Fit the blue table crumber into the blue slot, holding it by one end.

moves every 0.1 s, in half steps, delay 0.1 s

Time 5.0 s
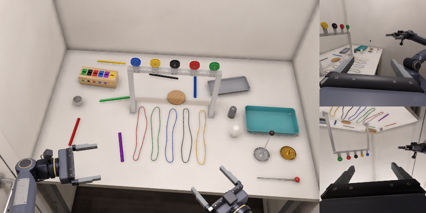C553 R538764377442507581419507442110e578784255 L448772397598507519519504402110e405746312

hold
R500496500 L500496500
R500490500e500490500 L500490500e500490500
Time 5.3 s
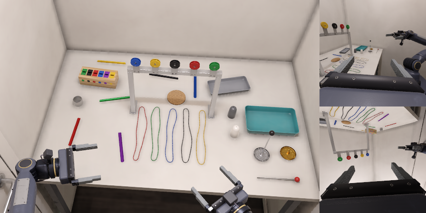C553 R538764377442507581419507442110e578784255 L448772397598507519519504402110e405746312

R500480498e500480500 L500480498e500480500
R500472498e500470498 L500470498e500468500
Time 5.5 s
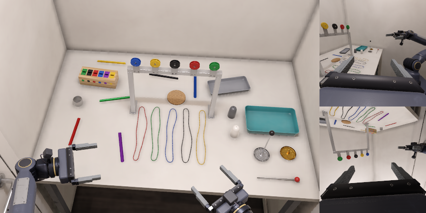C553 R538762377442507581419507442110e578782255 L448770397598507519519504402110e405744312

R500462498e500462500 L500462498e500460500
R500454500e500454500 L500454500e500456500
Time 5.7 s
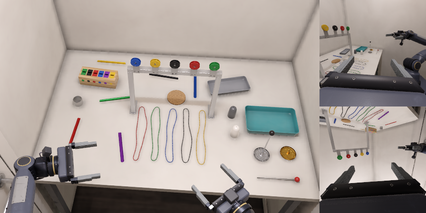C553 R538758377442507581419506442110e578778255 L448766397598507519519504402110e405740312

R500444500e498450502 L500446500e500454498
R500444500e498450502 L500442500e500454496
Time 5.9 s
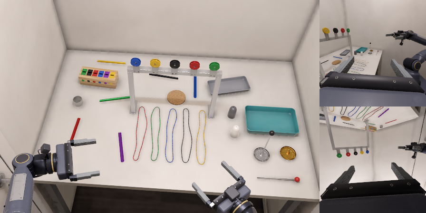C553 R538754377442507581419507442110e578776255 L448763397598507519519504402110e405737312

R500452498e498454500 L500450498e500456498
R500456498e500458500 L500456498e500456500
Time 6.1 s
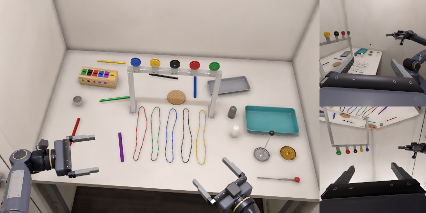C553 R538747377442507581419507442110e578768256 L448755397598507519519504402110e405730312

R500456498e500458500 L498458498e500456500
R498454500e500456500 L500456500e500456500
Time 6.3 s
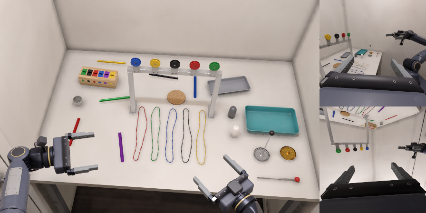C553 R538743377442507581419506442110e578763255 L448751397598507519519504402110e405726312

R500452500e500454500 L500452500e500456500
R500458500e502458500 L500458500e500458500
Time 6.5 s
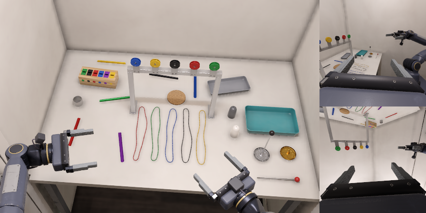C553 R538738377442507581419507442110e578759256 L448746397598507519519504402110e405721312

R500458498e502460500 L500458498e500456500
R500458498e500460500 L500458498e500458500
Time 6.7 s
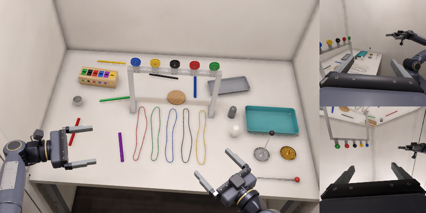C553 R538734377442507581419506442110e578754256 L448742397598507519519504402110e405717312

R500456498e500456500 L500456498e500456500
R500458500e500456500 L500458498e500458500
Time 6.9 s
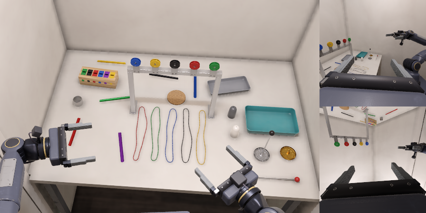C553 R538729377442507581419506442110e578750256 L448737397598507519519504402110e405712312

R500454500e500456500 L500456500e500456500
R500458500e500458500 L500456500e500456500
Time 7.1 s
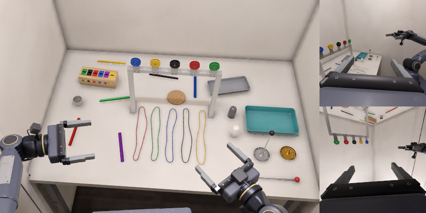C553 R538724377442507581419506442110e578745256 L448733397598507519519504402110e405708312

R500458498e500458500 L500458500e500456502
R500456498e500458500 L500456498e500456500
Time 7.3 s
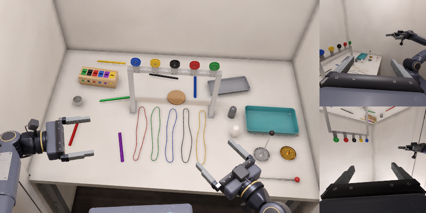C553 R538720377442507581419507442110e578741256 L448729397598507519519504402110e405703312

R500454498e500456500 L500454498e500456500
R498456500e500456500 L500454498e500456500
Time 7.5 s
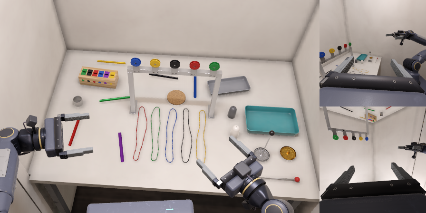C553 R538715377442507581419507442110e578736256 L448724397598507519519504402110e405699312

R500456500e500456500 L500456500e500456500
R500454500e500456500 L500456500e500456500
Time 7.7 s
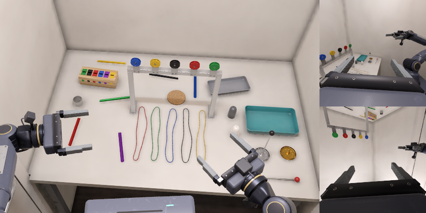C553 R538711377442507581419507442110e578731256 L448719397598507519519504402110e405694312

R500458498e500458500 L500458500e500458500
R498462498e502462498 L500462498e500458502
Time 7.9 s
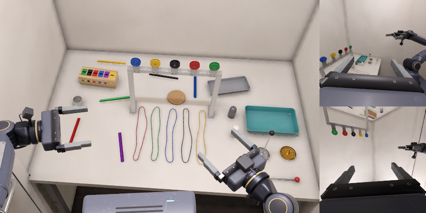C553 R538706377442507581419507442110e578727256 L448715397598507519519504402110e405689312

R500472498e504466499 L498470498e500460504
R500480498e502476498 L500480498e500472502
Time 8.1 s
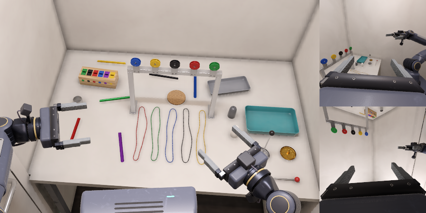C553 R538703377442507581419507442110e578723255 L448711397598507519519504402110e405685312

Le500488502
hold
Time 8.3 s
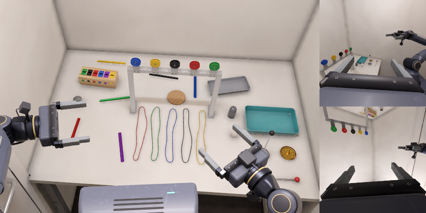C553 R538702377442507581419506442110e578722255 L448711397598507519519504402110e405684312

hold
hold
R500498500 B503497503
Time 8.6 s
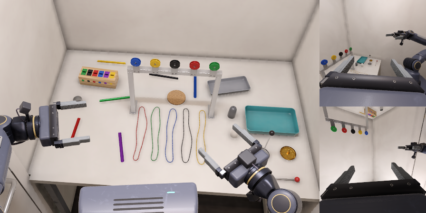C553 R538702377442507581419507442110e578722255 L448711397598507519519504402110e405684312

B508490508
B514483514
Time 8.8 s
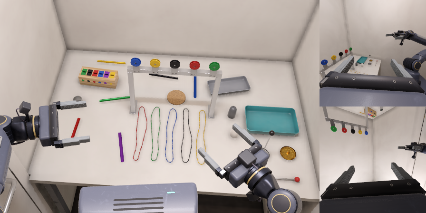C553 R538702378442507581419507441110e580722258 L448710397598507520520504402110e406684313

L503500504 B520475519
B526468525
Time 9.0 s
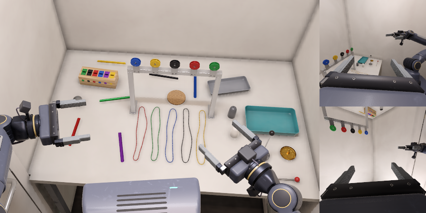C553 R539702383440507580421507440110e585722265 L449710400597507522522504403110e410684315

B531462530
B536458534
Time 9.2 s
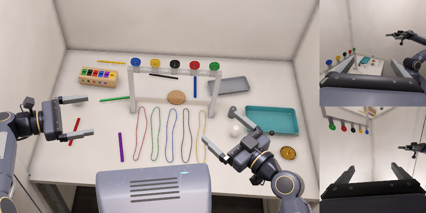C553 R542702392437507577423507437110e592722276 L451711406596507526526504403110e415684320

B541453539
B543450541
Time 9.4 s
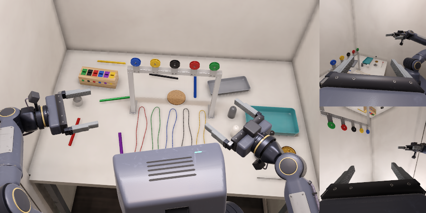C553 R544702404433507574426507433110e601722293 L452710413595507531531504405110e421684326

B544448543
B547445545
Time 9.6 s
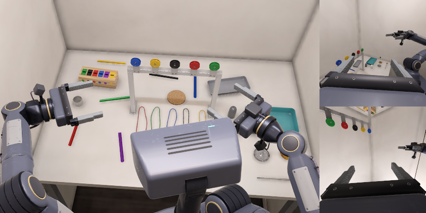C553 R546702418429507570431507428110e609722310 L454711422593507537536504407110e428684332

B547445545
B547445544
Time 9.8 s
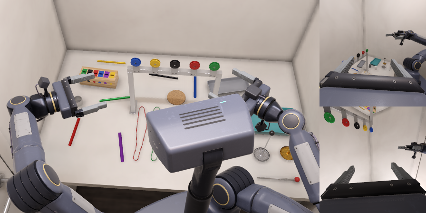C553 R547702433424507565435507424110e617722330 L455710431590507542542504409110e435684340

B546447543
B543450541
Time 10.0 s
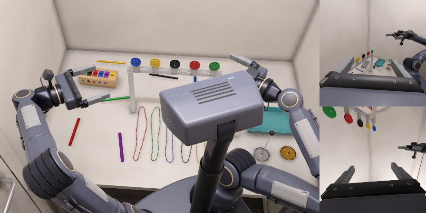C553 R547702445421507561439506421110e621722340 L455711438588507547547504412110e438684344

B539454538
B533460532
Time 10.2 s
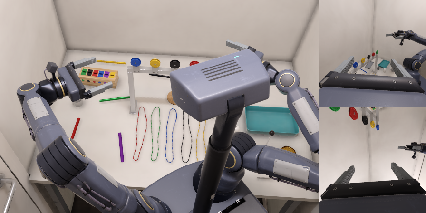C553 R546702463417507555445506417110e628722367 L455711449584507553553504415110e446684355

B530464529
B525470524
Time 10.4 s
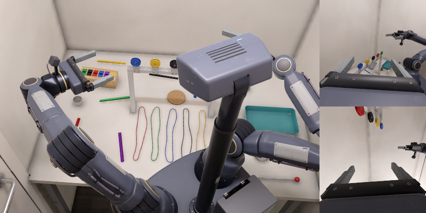C553 R545702473414507551449506414110e631722380 L455711455582507557557504418110e450684361

B519478518
B511486511
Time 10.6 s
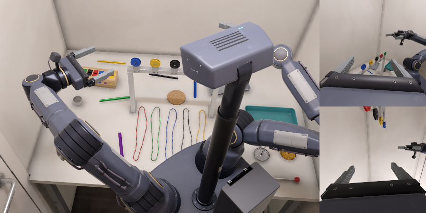C553 R544702482413507549452506413110e633722389 L454711461580507560560504420110e452684365

B505493506
hold
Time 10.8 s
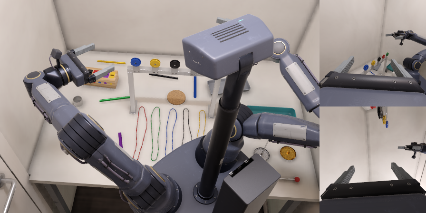C553 R543702484412507547453506412110e633722393 L454711462579507561561504421110e453684366

hold
hold
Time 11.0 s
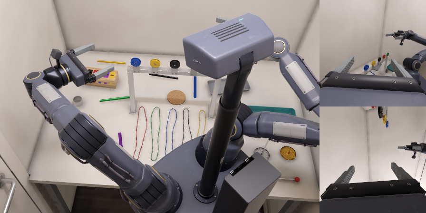C553 R543702484412507547453507412110e633722393 L454710461579507561561504421110e453684366

hold
hold
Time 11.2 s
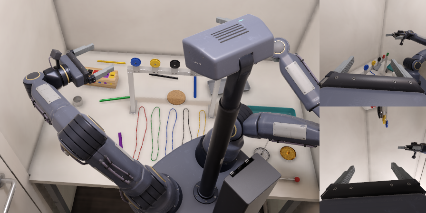C553 R543702484412507547453507412110e633722393 L454711462579507561561504421110e453684366

hold
R493506505501504492460
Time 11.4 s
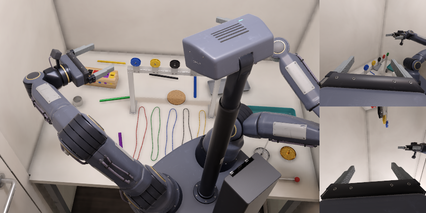C553 R543702484412507547453506412110e633722393 L454711462579507561561504421110e453684366

R484516514502508482460
R475528525505510472460
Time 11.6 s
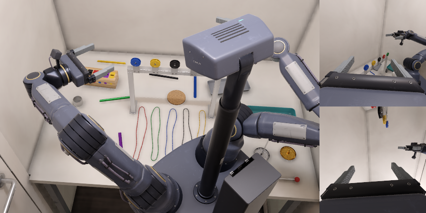C553 R542703485413510549452509413110e631719392 L454711462579507561561504421110e453684366

R470534530506512467500
R467538536505512462500
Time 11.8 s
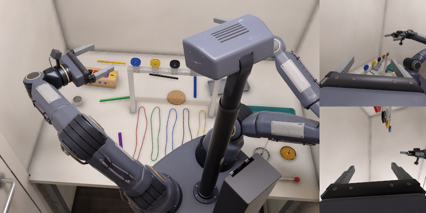C553 R539706488417518552450516415103e626712392 L454711462579507561561504421110e453684366

R467540538503510462460
R469544538503506462460
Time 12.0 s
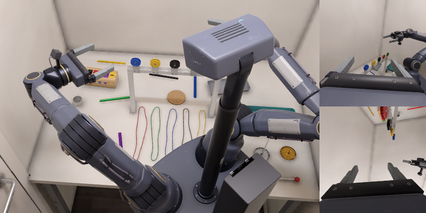C553 R536710492422529556449524417074e620705394 L454711462579507561561504421110e453684366

R471544541501504462466
R470548545501500460500
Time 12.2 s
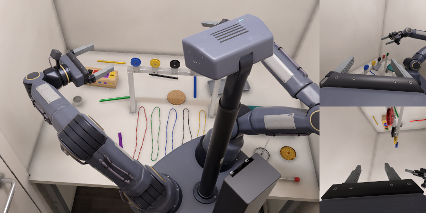C553 R532715496428538558451532419070e614698397 L454711462579507561561504421110e453684366

R470550545499498460500
R472552545499496462500
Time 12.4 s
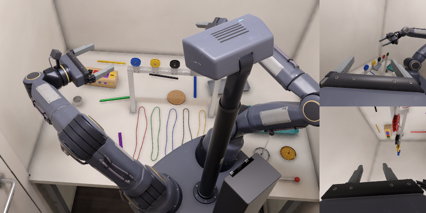C553 R529720501434549558457538418044e608691402 L454711462579507561561504421110e453684366

R476554545497494461500
R478556548497490463500
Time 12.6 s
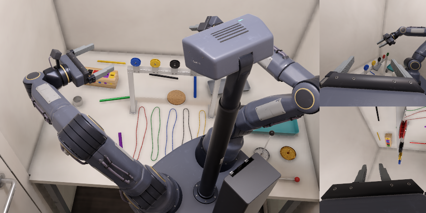C553 R526726506441558556464543418036e603686409 L454711462579507561561504421110e453684366

R480558548495488463500
R482562548494486465500
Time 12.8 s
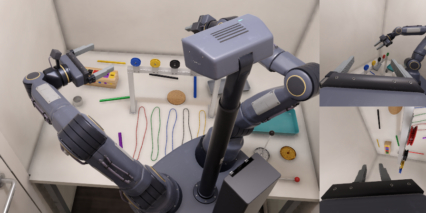C553 R524730509446564554471546416036e600684414 L454711462579507561561504421110e453684366

R486566549492484465500
R490568547492482467500
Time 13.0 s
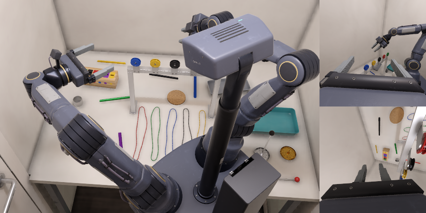C553 R522739516454574549484547413036e595680429 L454711462579507561561504421110e453684366

R492572547492478469500
R496576546492476471500
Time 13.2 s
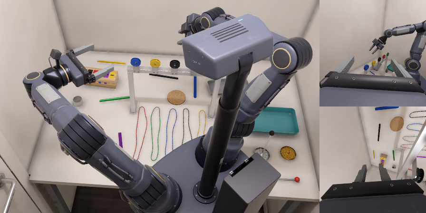C553 R521746521460581543496545411036e592680440 L454711462579507561561504421110e453684366

R501578542489474472500
R507580541489472476500
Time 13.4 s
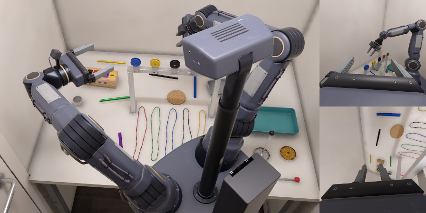C553 R520754526465586537508542410036e590681451 L454711462579507561561504421110e453684366

R511584540489468478500
R516582536490468481500
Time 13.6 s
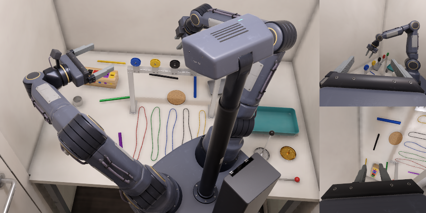C553 R521763531469591529522536409036e587684461 L454711462579507561561504421110e453684366

R520582535490468483500
R524584531490466485500
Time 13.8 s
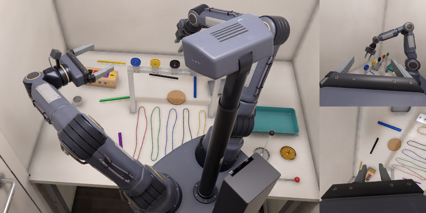C553 R522772535473594522535531411036e586688469 L454711462579507561561504421110e453684366

R527586530490464487500
R529584526491464489500
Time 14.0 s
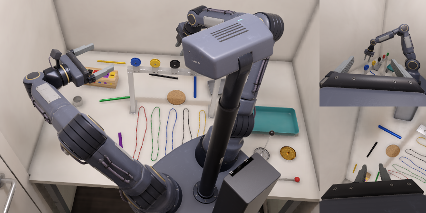C553 R525781538475596515547525416036e584692477 L454711462579507561561504421110e453684366

R531582524491464491500
R534580520489464493500
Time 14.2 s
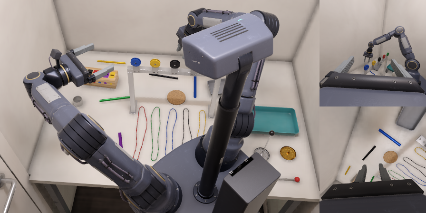C553 R527788540477597510556521420036e584695480 L454711462579507561561504421110e453684366

R536580519489462493500
R536576517491462493500
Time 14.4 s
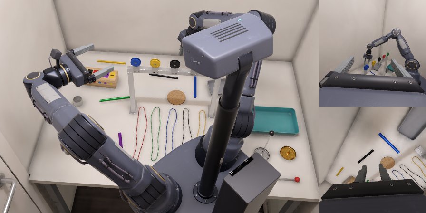C553 R531799543480598501570515430036e584703490 L454711462579507561561504421110e453684366

R534570514491462495500
R537568513491462495500
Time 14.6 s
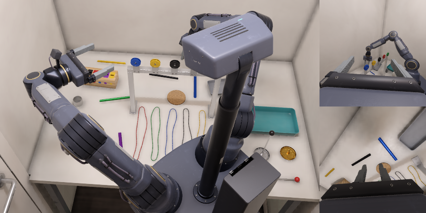C553 R535807545482598495579511440036e585709495 L454711462579507561561504421110e453684366

R535564510491462495500
R533560508491462495500
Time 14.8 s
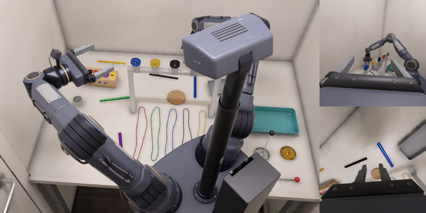C553 R539814547485598489587508451036e585715499 L454711462579507561561504421110e453684366

R530558506488462497500e499564536
R526550505489464495500e496562532
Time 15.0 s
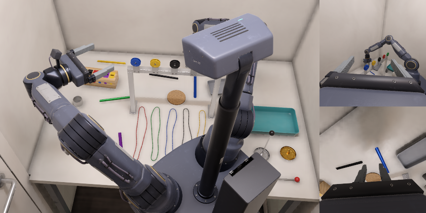C553 R542820548488598483593505463036e585722503 L454711462579507561561504421110e453684366

R522542503489464495500
R516532500488468497500
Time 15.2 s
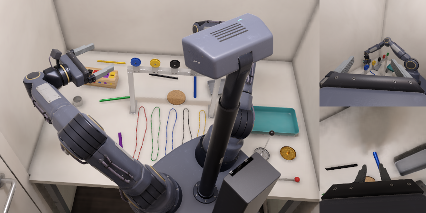C553 R544824548491597479596502473036e585725505 L454711462579507561561504421110e453684366

R512526498488474499500
R506516497490482501500
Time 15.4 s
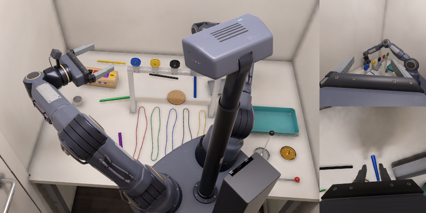C553 R546829549496596472599500487036e583732508 L454711462579507561561504421110e453684366

R504510497490488501500
R502506496
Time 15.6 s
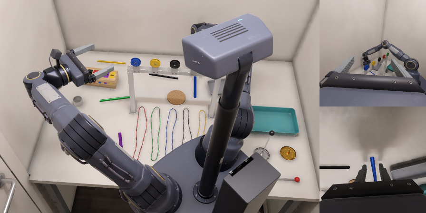C553 R547831548498595469600500493036e582735509 L454711462579507561561504421110e453684366

R500504498
hold
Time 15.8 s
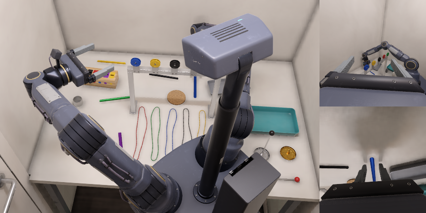C553 R547831548498594467600500494036e582736509 L454711462579507561561504421110e453684366

R500500498
hold
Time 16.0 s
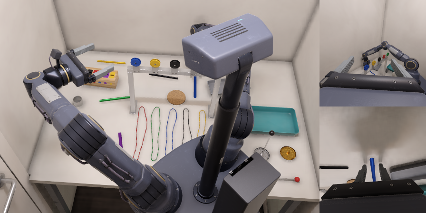C553 R547832548498594467600500494036e581736509 L454711462579507561561504421110e453684366

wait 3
R500496496
hold
hold
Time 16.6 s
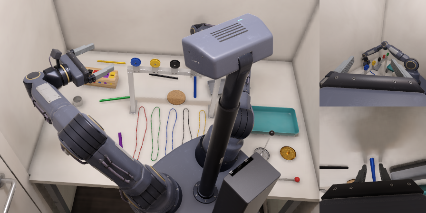C553 R547832548498594467600500494036e582735509 L454711462579507561561504421110e453684366

hold
R500500498
R499504494
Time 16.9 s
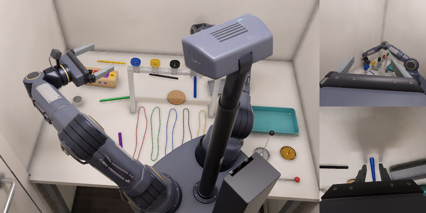C553 R547831548498594467600500494036e582735509 L454711462579507561561504421110e453684366

R499508492
R499508492500502500500
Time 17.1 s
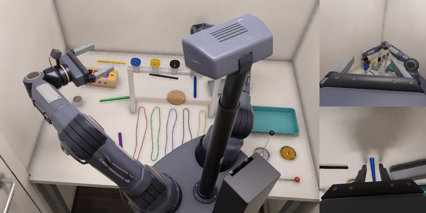C553 R547832548498594467600500494036e582736509 L454711462579507561561504421110e453684366

R501508494
R500508496
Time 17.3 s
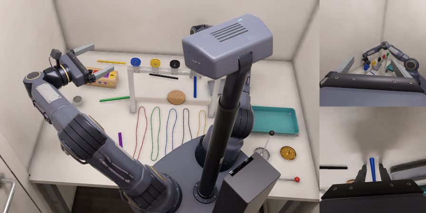C553 R547833547498594467600500493036e582736509 L454711462579507561561504421110e453684366

R500508496
R500506498
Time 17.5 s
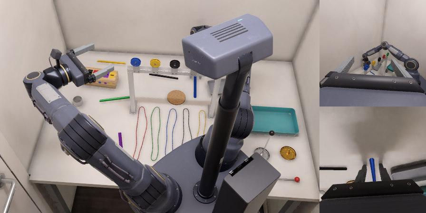C553 R547834547498594467600500493036e582736510 L454711462579507561561504421110e453684366

R500504498
R500502498
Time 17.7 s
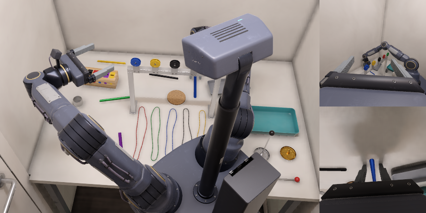C553 R547835547498594467600500493036e582737510 L454711462579507561561504421110e453684366

R500502498
R500504498
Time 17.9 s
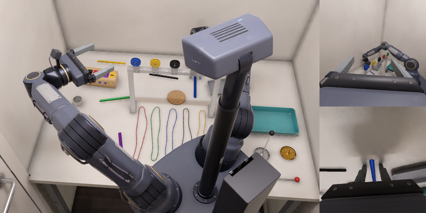C553 R547835547498594467600500493036e582737510 L454711462579507561561504421110e453684366

R500498498
hold
hold
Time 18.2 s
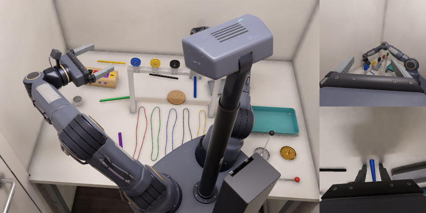C553 R547835547498594467600500493036e582737510 L454711462579507561561504421110e453684366

hold
hold
hold
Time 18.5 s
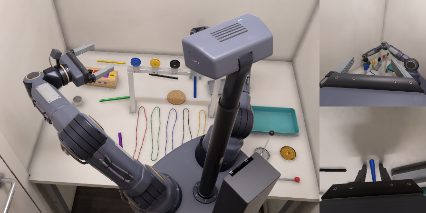C553 R547835547498594467600500493036e582737510 L454711462579507561561504421110e453684366

R500498498500500500464
hold
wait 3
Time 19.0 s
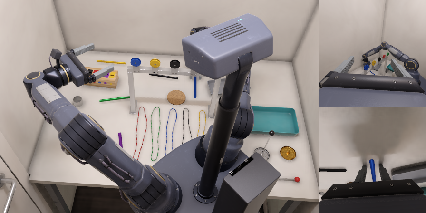C553 R547835547498594467600500493023e582737510 L454711462579507561561504421110e453684366

hold
hold
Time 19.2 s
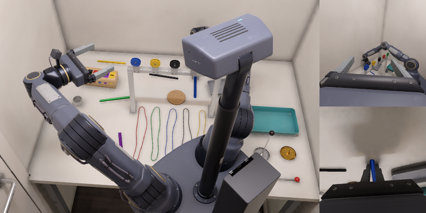C553 R547835547498594467600500493012e582737510 L454711462579507561561504421110e453684366

hold
R491474493
R480450485502502502500
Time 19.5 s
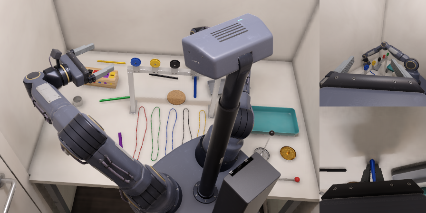C553 R547835547498594467600500493012e581736509 L454711462579507561561504421110e453684366

R462430483513508508500
R446424481523514513500
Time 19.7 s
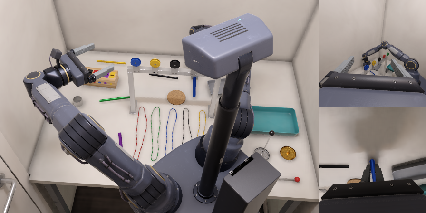C553 R544829545496595468600501492012e582729507 L454711462579507561561504421110e453684366

R432420483524518515500
R421424488520518515500
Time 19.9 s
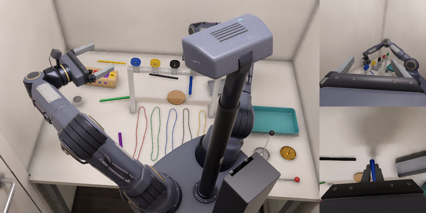C553 R538821544490597478599507487012e583720502 L454711462579507561561504421110e453684366

R412424493519516510500
R410430497517514506500e470460478
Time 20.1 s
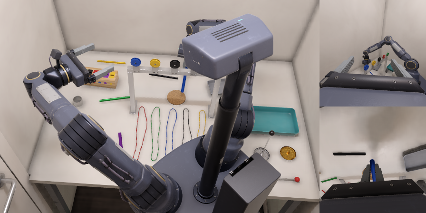C553 R529813543484598485597513481012e581714499 L454711462579507561561504421110e453684366

R404432498518512502500e460466483
R403436500518510500500e451474488
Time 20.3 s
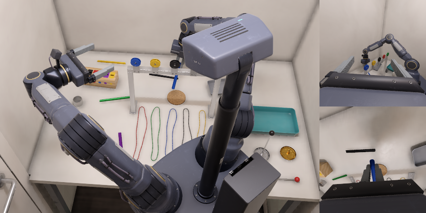C553 R519806543482598492596516477012e577711497 L454711462579507561561504421110e453684366

R401440502520510501500
R399442501520510499500
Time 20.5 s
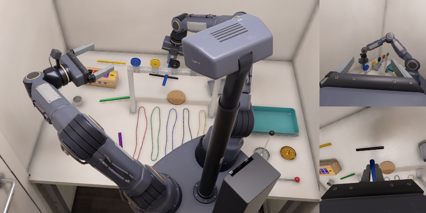C553 R509800543482598500595517475012e572708496 L454711462579507561561504421110e453684366

R399446501521510497500
R398448497521510497500
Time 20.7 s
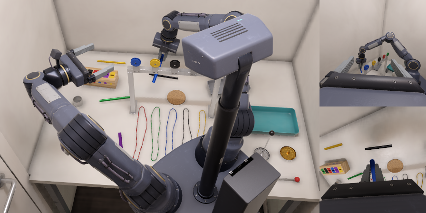C553 R499794543483598507594518472012e565706494 L454711462579507561561504421110e453684366

R398452493525510495500
R397452489527508493500
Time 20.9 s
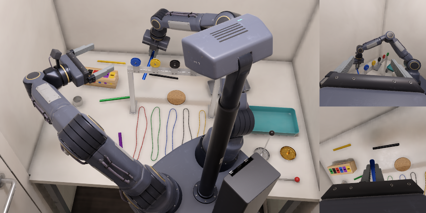C553 R488789543485598515594519470012e556705492 L454711462579507561561504421110e453684366

R397456483529508492500
R402460480532508490500
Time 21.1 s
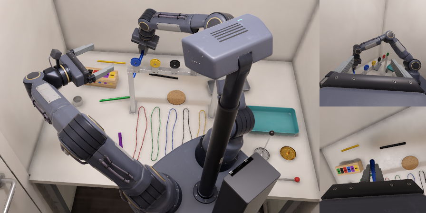C553 R477784542488596525593519469012e547704489 L454711462579507561561504421110e453684366

R405464472534508488500e402508461
R409468468536506486500
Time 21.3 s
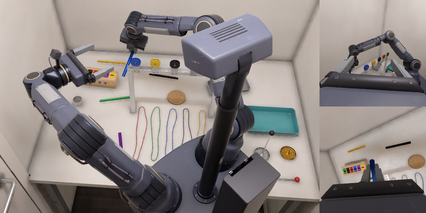C553 R467780540493593536593519469012e537705485 L454711462579507561561504421110e453684366

R418472465536504484500
R428476467536504484500
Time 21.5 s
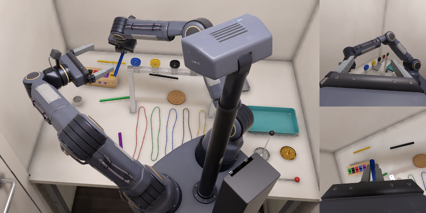C553 R457777536499588548593518469012e527706480 L453711462579507561561504421110e453684366

R435482470538504485500
R443490475538502485500
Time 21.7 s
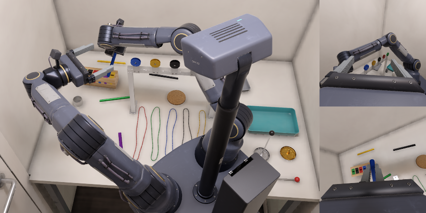C553 R449775533505581559594516470012e517709474 L453711462579507561561504421110e453684366

R450496484538500485500
R455502490538500485500
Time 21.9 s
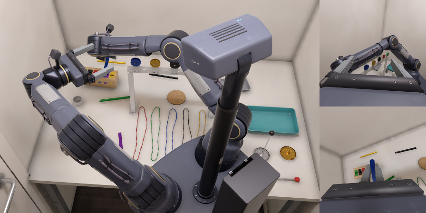C553 R444774531509572569595515471012e509713468 L453711462579507561561504421110e453684366

R460508501536498482500
R464514512534496482500
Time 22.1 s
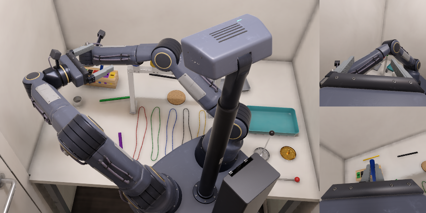C553 R439775530513561578595513473012e502719464 L453711462579507561561504421110e453684366

R470522527534494482500
R473530539534494482500
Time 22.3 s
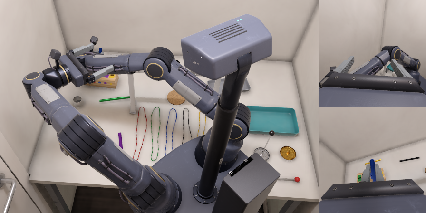C553 R435777532516550585597510476012e497727461 L453711462579507561561504421110e453684366

R478534546530490484500
R485534542522490485500
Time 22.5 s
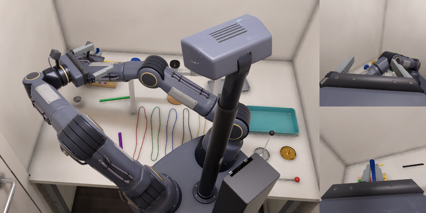C553 R432780536517539591598506479012e493736460 L453711462579507561561504421110e453684366

R494526530509490489500
R498520516499492494500
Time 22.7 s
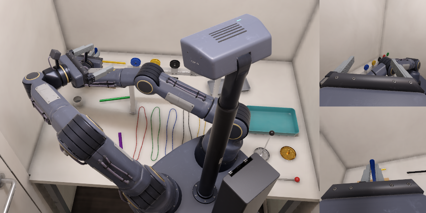C553 R430784540516532594599502483012e492741461 L453711462579507561561504421110e453684366

R501514506494494497500
R502516502
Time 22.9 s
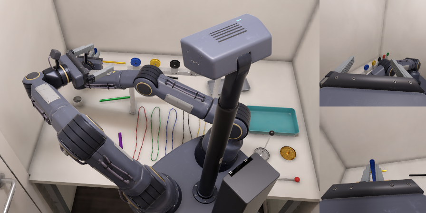C553 R430786542514532594599500486012e492741462 L453711462579507561561504421110e453684366

R504512500
R504506499
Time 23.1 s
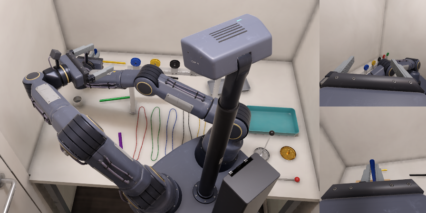C553 R429787542513533593599499486012e492742462 L453711461579507561561504421110e453684366

hold
hold
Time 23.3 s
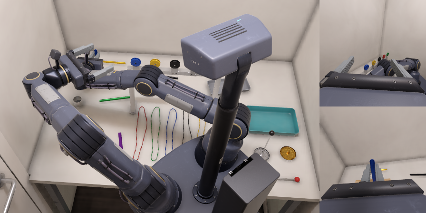C553 R430788542513533593599499486012e492742462 L453711462579507561561504421110e453684366

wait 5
R506500501
hold
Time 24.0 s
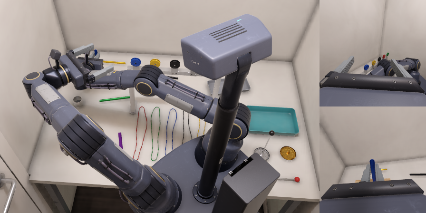C553 R430788542513534593599499486012e492742462 L453711462579507561561504421110e453684366

hold
hold
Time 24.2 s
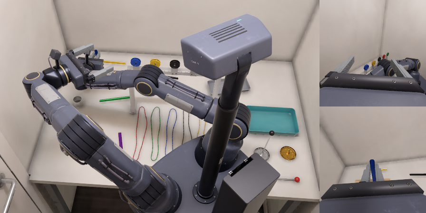C553 R430788542513533593599499486012e492742462 L453711462579507561561504421110e453684366

hold
R506502501
R508506501
R508508501
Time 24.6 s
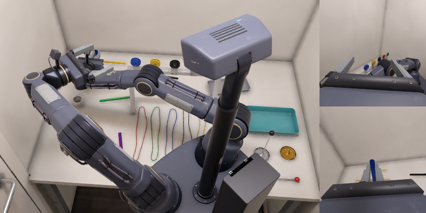C553 R430789542513534593599499486012e492741462 L453711462579507561561504421110e453684366

R506508499
R504508499
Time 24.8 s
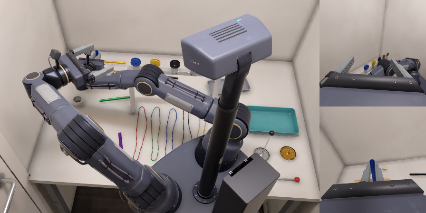C553 R431790542513533593599500486012e492742462 L453711462579507561561504421110e453684366

R502508498
R502508500
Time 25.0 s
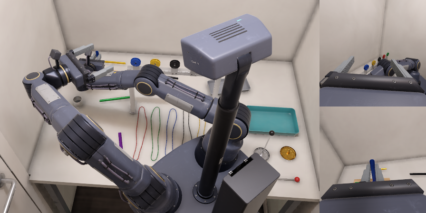C553 R431790542513533593599499486012e492742462 L453711462579507561561504421110e453684366

R504510500
R504510500
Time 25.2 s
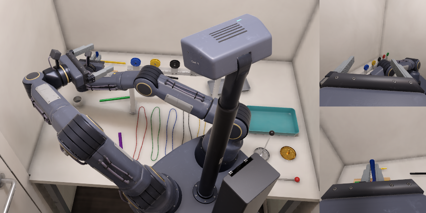C553 R431792542513534593599499486012e492743462 L453711462579507561561504421110e453684366

R504510499
R504510499
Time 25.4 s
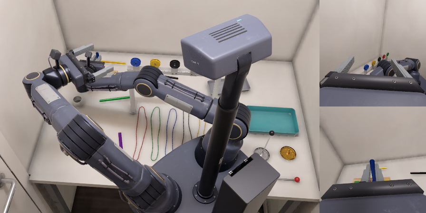C553 R431793542513534593599499486012e491744462 L453711462579507561561504421110e453684366

R504510499
R502510500
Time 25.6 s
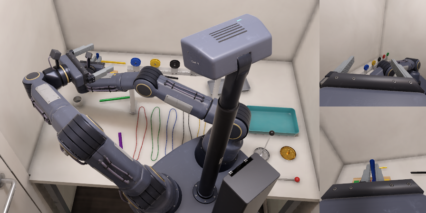C553 R431794542513534593599500486012e491745462 L453711462579507561561504421110e453684366

R502510500
R504510499
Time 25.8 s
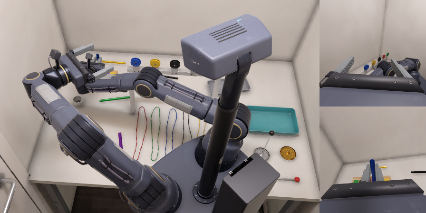C553 R431796542513534593599499486012e491746462 L453711462579507561561504421110e453684366

R504508499
R502510498
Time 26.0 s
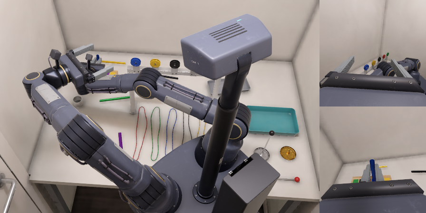C553 R431797542513534593599499486012e491746462 L453711462579507561561504421110e453684366

R502510500
R504510500
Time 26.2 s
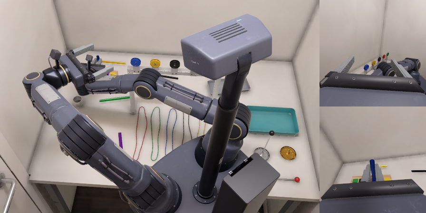C553 R431798542513534593599499486012e491748462 L453711462579507561561504421110e453684366

R504510500
R504510499
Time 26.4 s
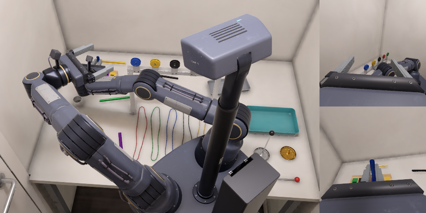C553 R431799542513534593599499486012e491748462 L453711462579507561561504421110e453684366

R504510499
R502510500
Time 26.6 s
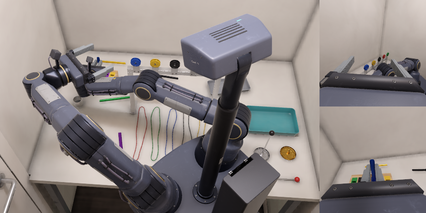C553 R431801542513533593599499486012e491749462 L453711462579507561561504421110e453684366

R502510500
R504508499
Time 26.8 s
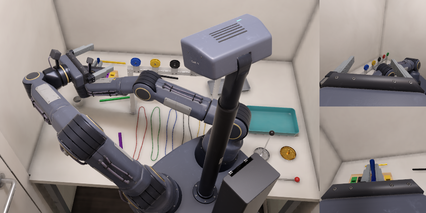C553 R431802542513533593599499486012e490751462 L453711462579507561561504421110e453684366

R504506499
R504504500
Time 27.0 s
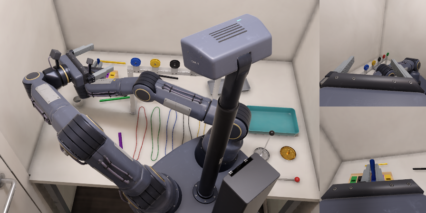C553 R431803542513533593599499486012e490751462 L453711462579507561561504421110e453684366

R504506500
R504506500
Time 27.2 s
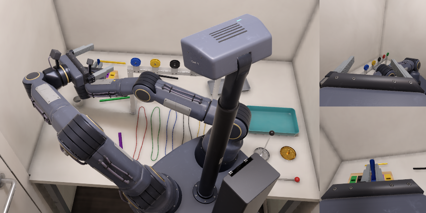C553 R431803542513533593599500486012e490751462 L453711461579507561561504421110e453684366

R504498500
hold
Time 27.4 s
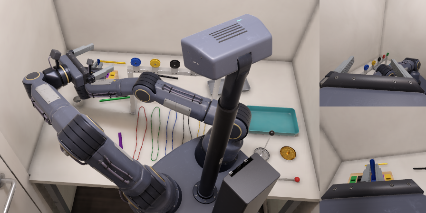C553 R431803542513533594599500486012e490751462 L453711461579507561561504421110e453684366

hold
hold
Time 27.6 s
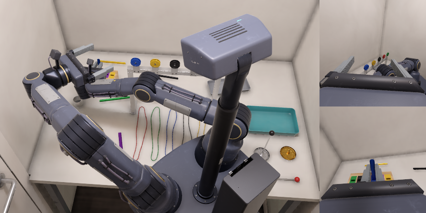C553 R431803542513533593599500486012e490751462 L453711462579507561561504421110e453684366

hold
R502498498
R502498498500500500520
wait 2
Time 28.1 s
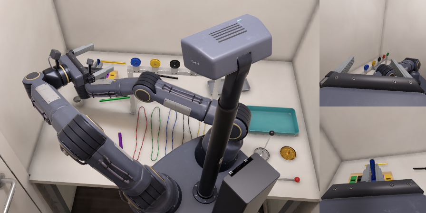C553 R431803542513533593599499486012e490751462 L453711462579507561561504421110e453684366

hold
hold
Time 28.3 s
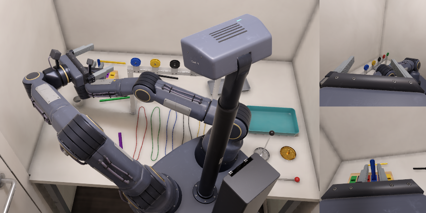C553 R431803542513533593599499486032e490751462 L453711462579507561561504421110e453684366

hold
R504498500500500500518
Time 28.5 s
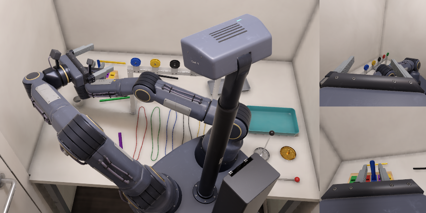C553 R431803542513533593599499486032e490751462 L453711462579507561561504421110e453684366

R503490490
R499476474500500500513
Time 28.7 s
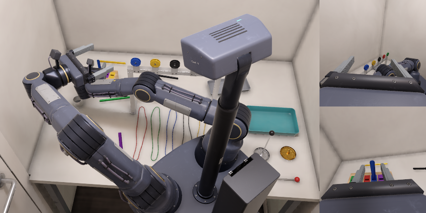C553 R431803541513533593599499486050e490750462 L453711462579507561561504421110e453684366

R496458451
R494446435
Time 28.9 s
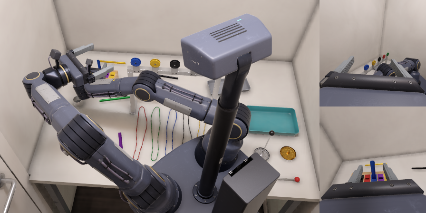C553 R430799537513533593599499486059e490746459 L453711462579507561561504421110e453684366

R494442433
R495450443
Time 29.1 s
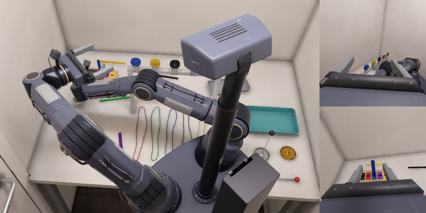C553 R429793530513533593599499487059e490740456 L453711461579507561561504421110e453684366

R499466462
R502484484
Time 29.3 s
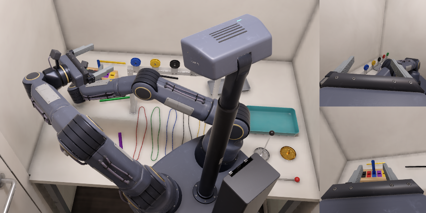C553 R428789525513533593599499487059e490736453 L453711461579507561561504421110e453684366

hold
hold
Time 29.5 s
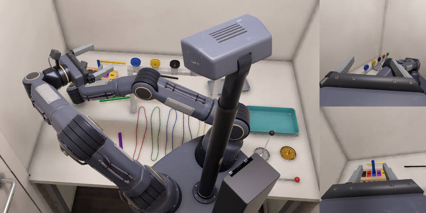C553 R428789525513533593599499487059e490736453 L453711462579507561561504421110e453684366

hold
hold
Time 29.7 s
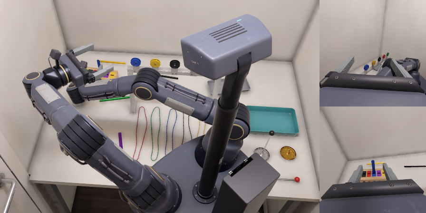C553 R428789525513533593599499486059e490736453 L453711462579507561561504421110e453684366

hold
hold
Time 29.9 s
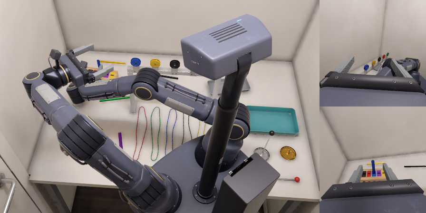C553 R428789525513533593599499486059e490736453 L453711462579507561561504421110e453684366

hold
hold
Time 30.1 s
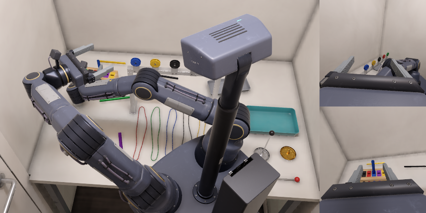C553 R428789525513533593599499486059e490736453 L453711462579507561561504421110e453684366

hold
hold
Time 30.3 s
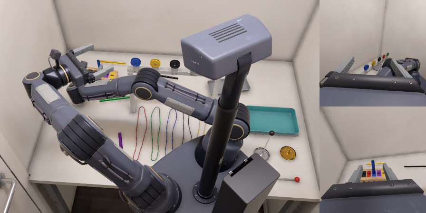C553 R428789525513533593599499486059e490736453 L453711462579507561561504421110e453684366

done
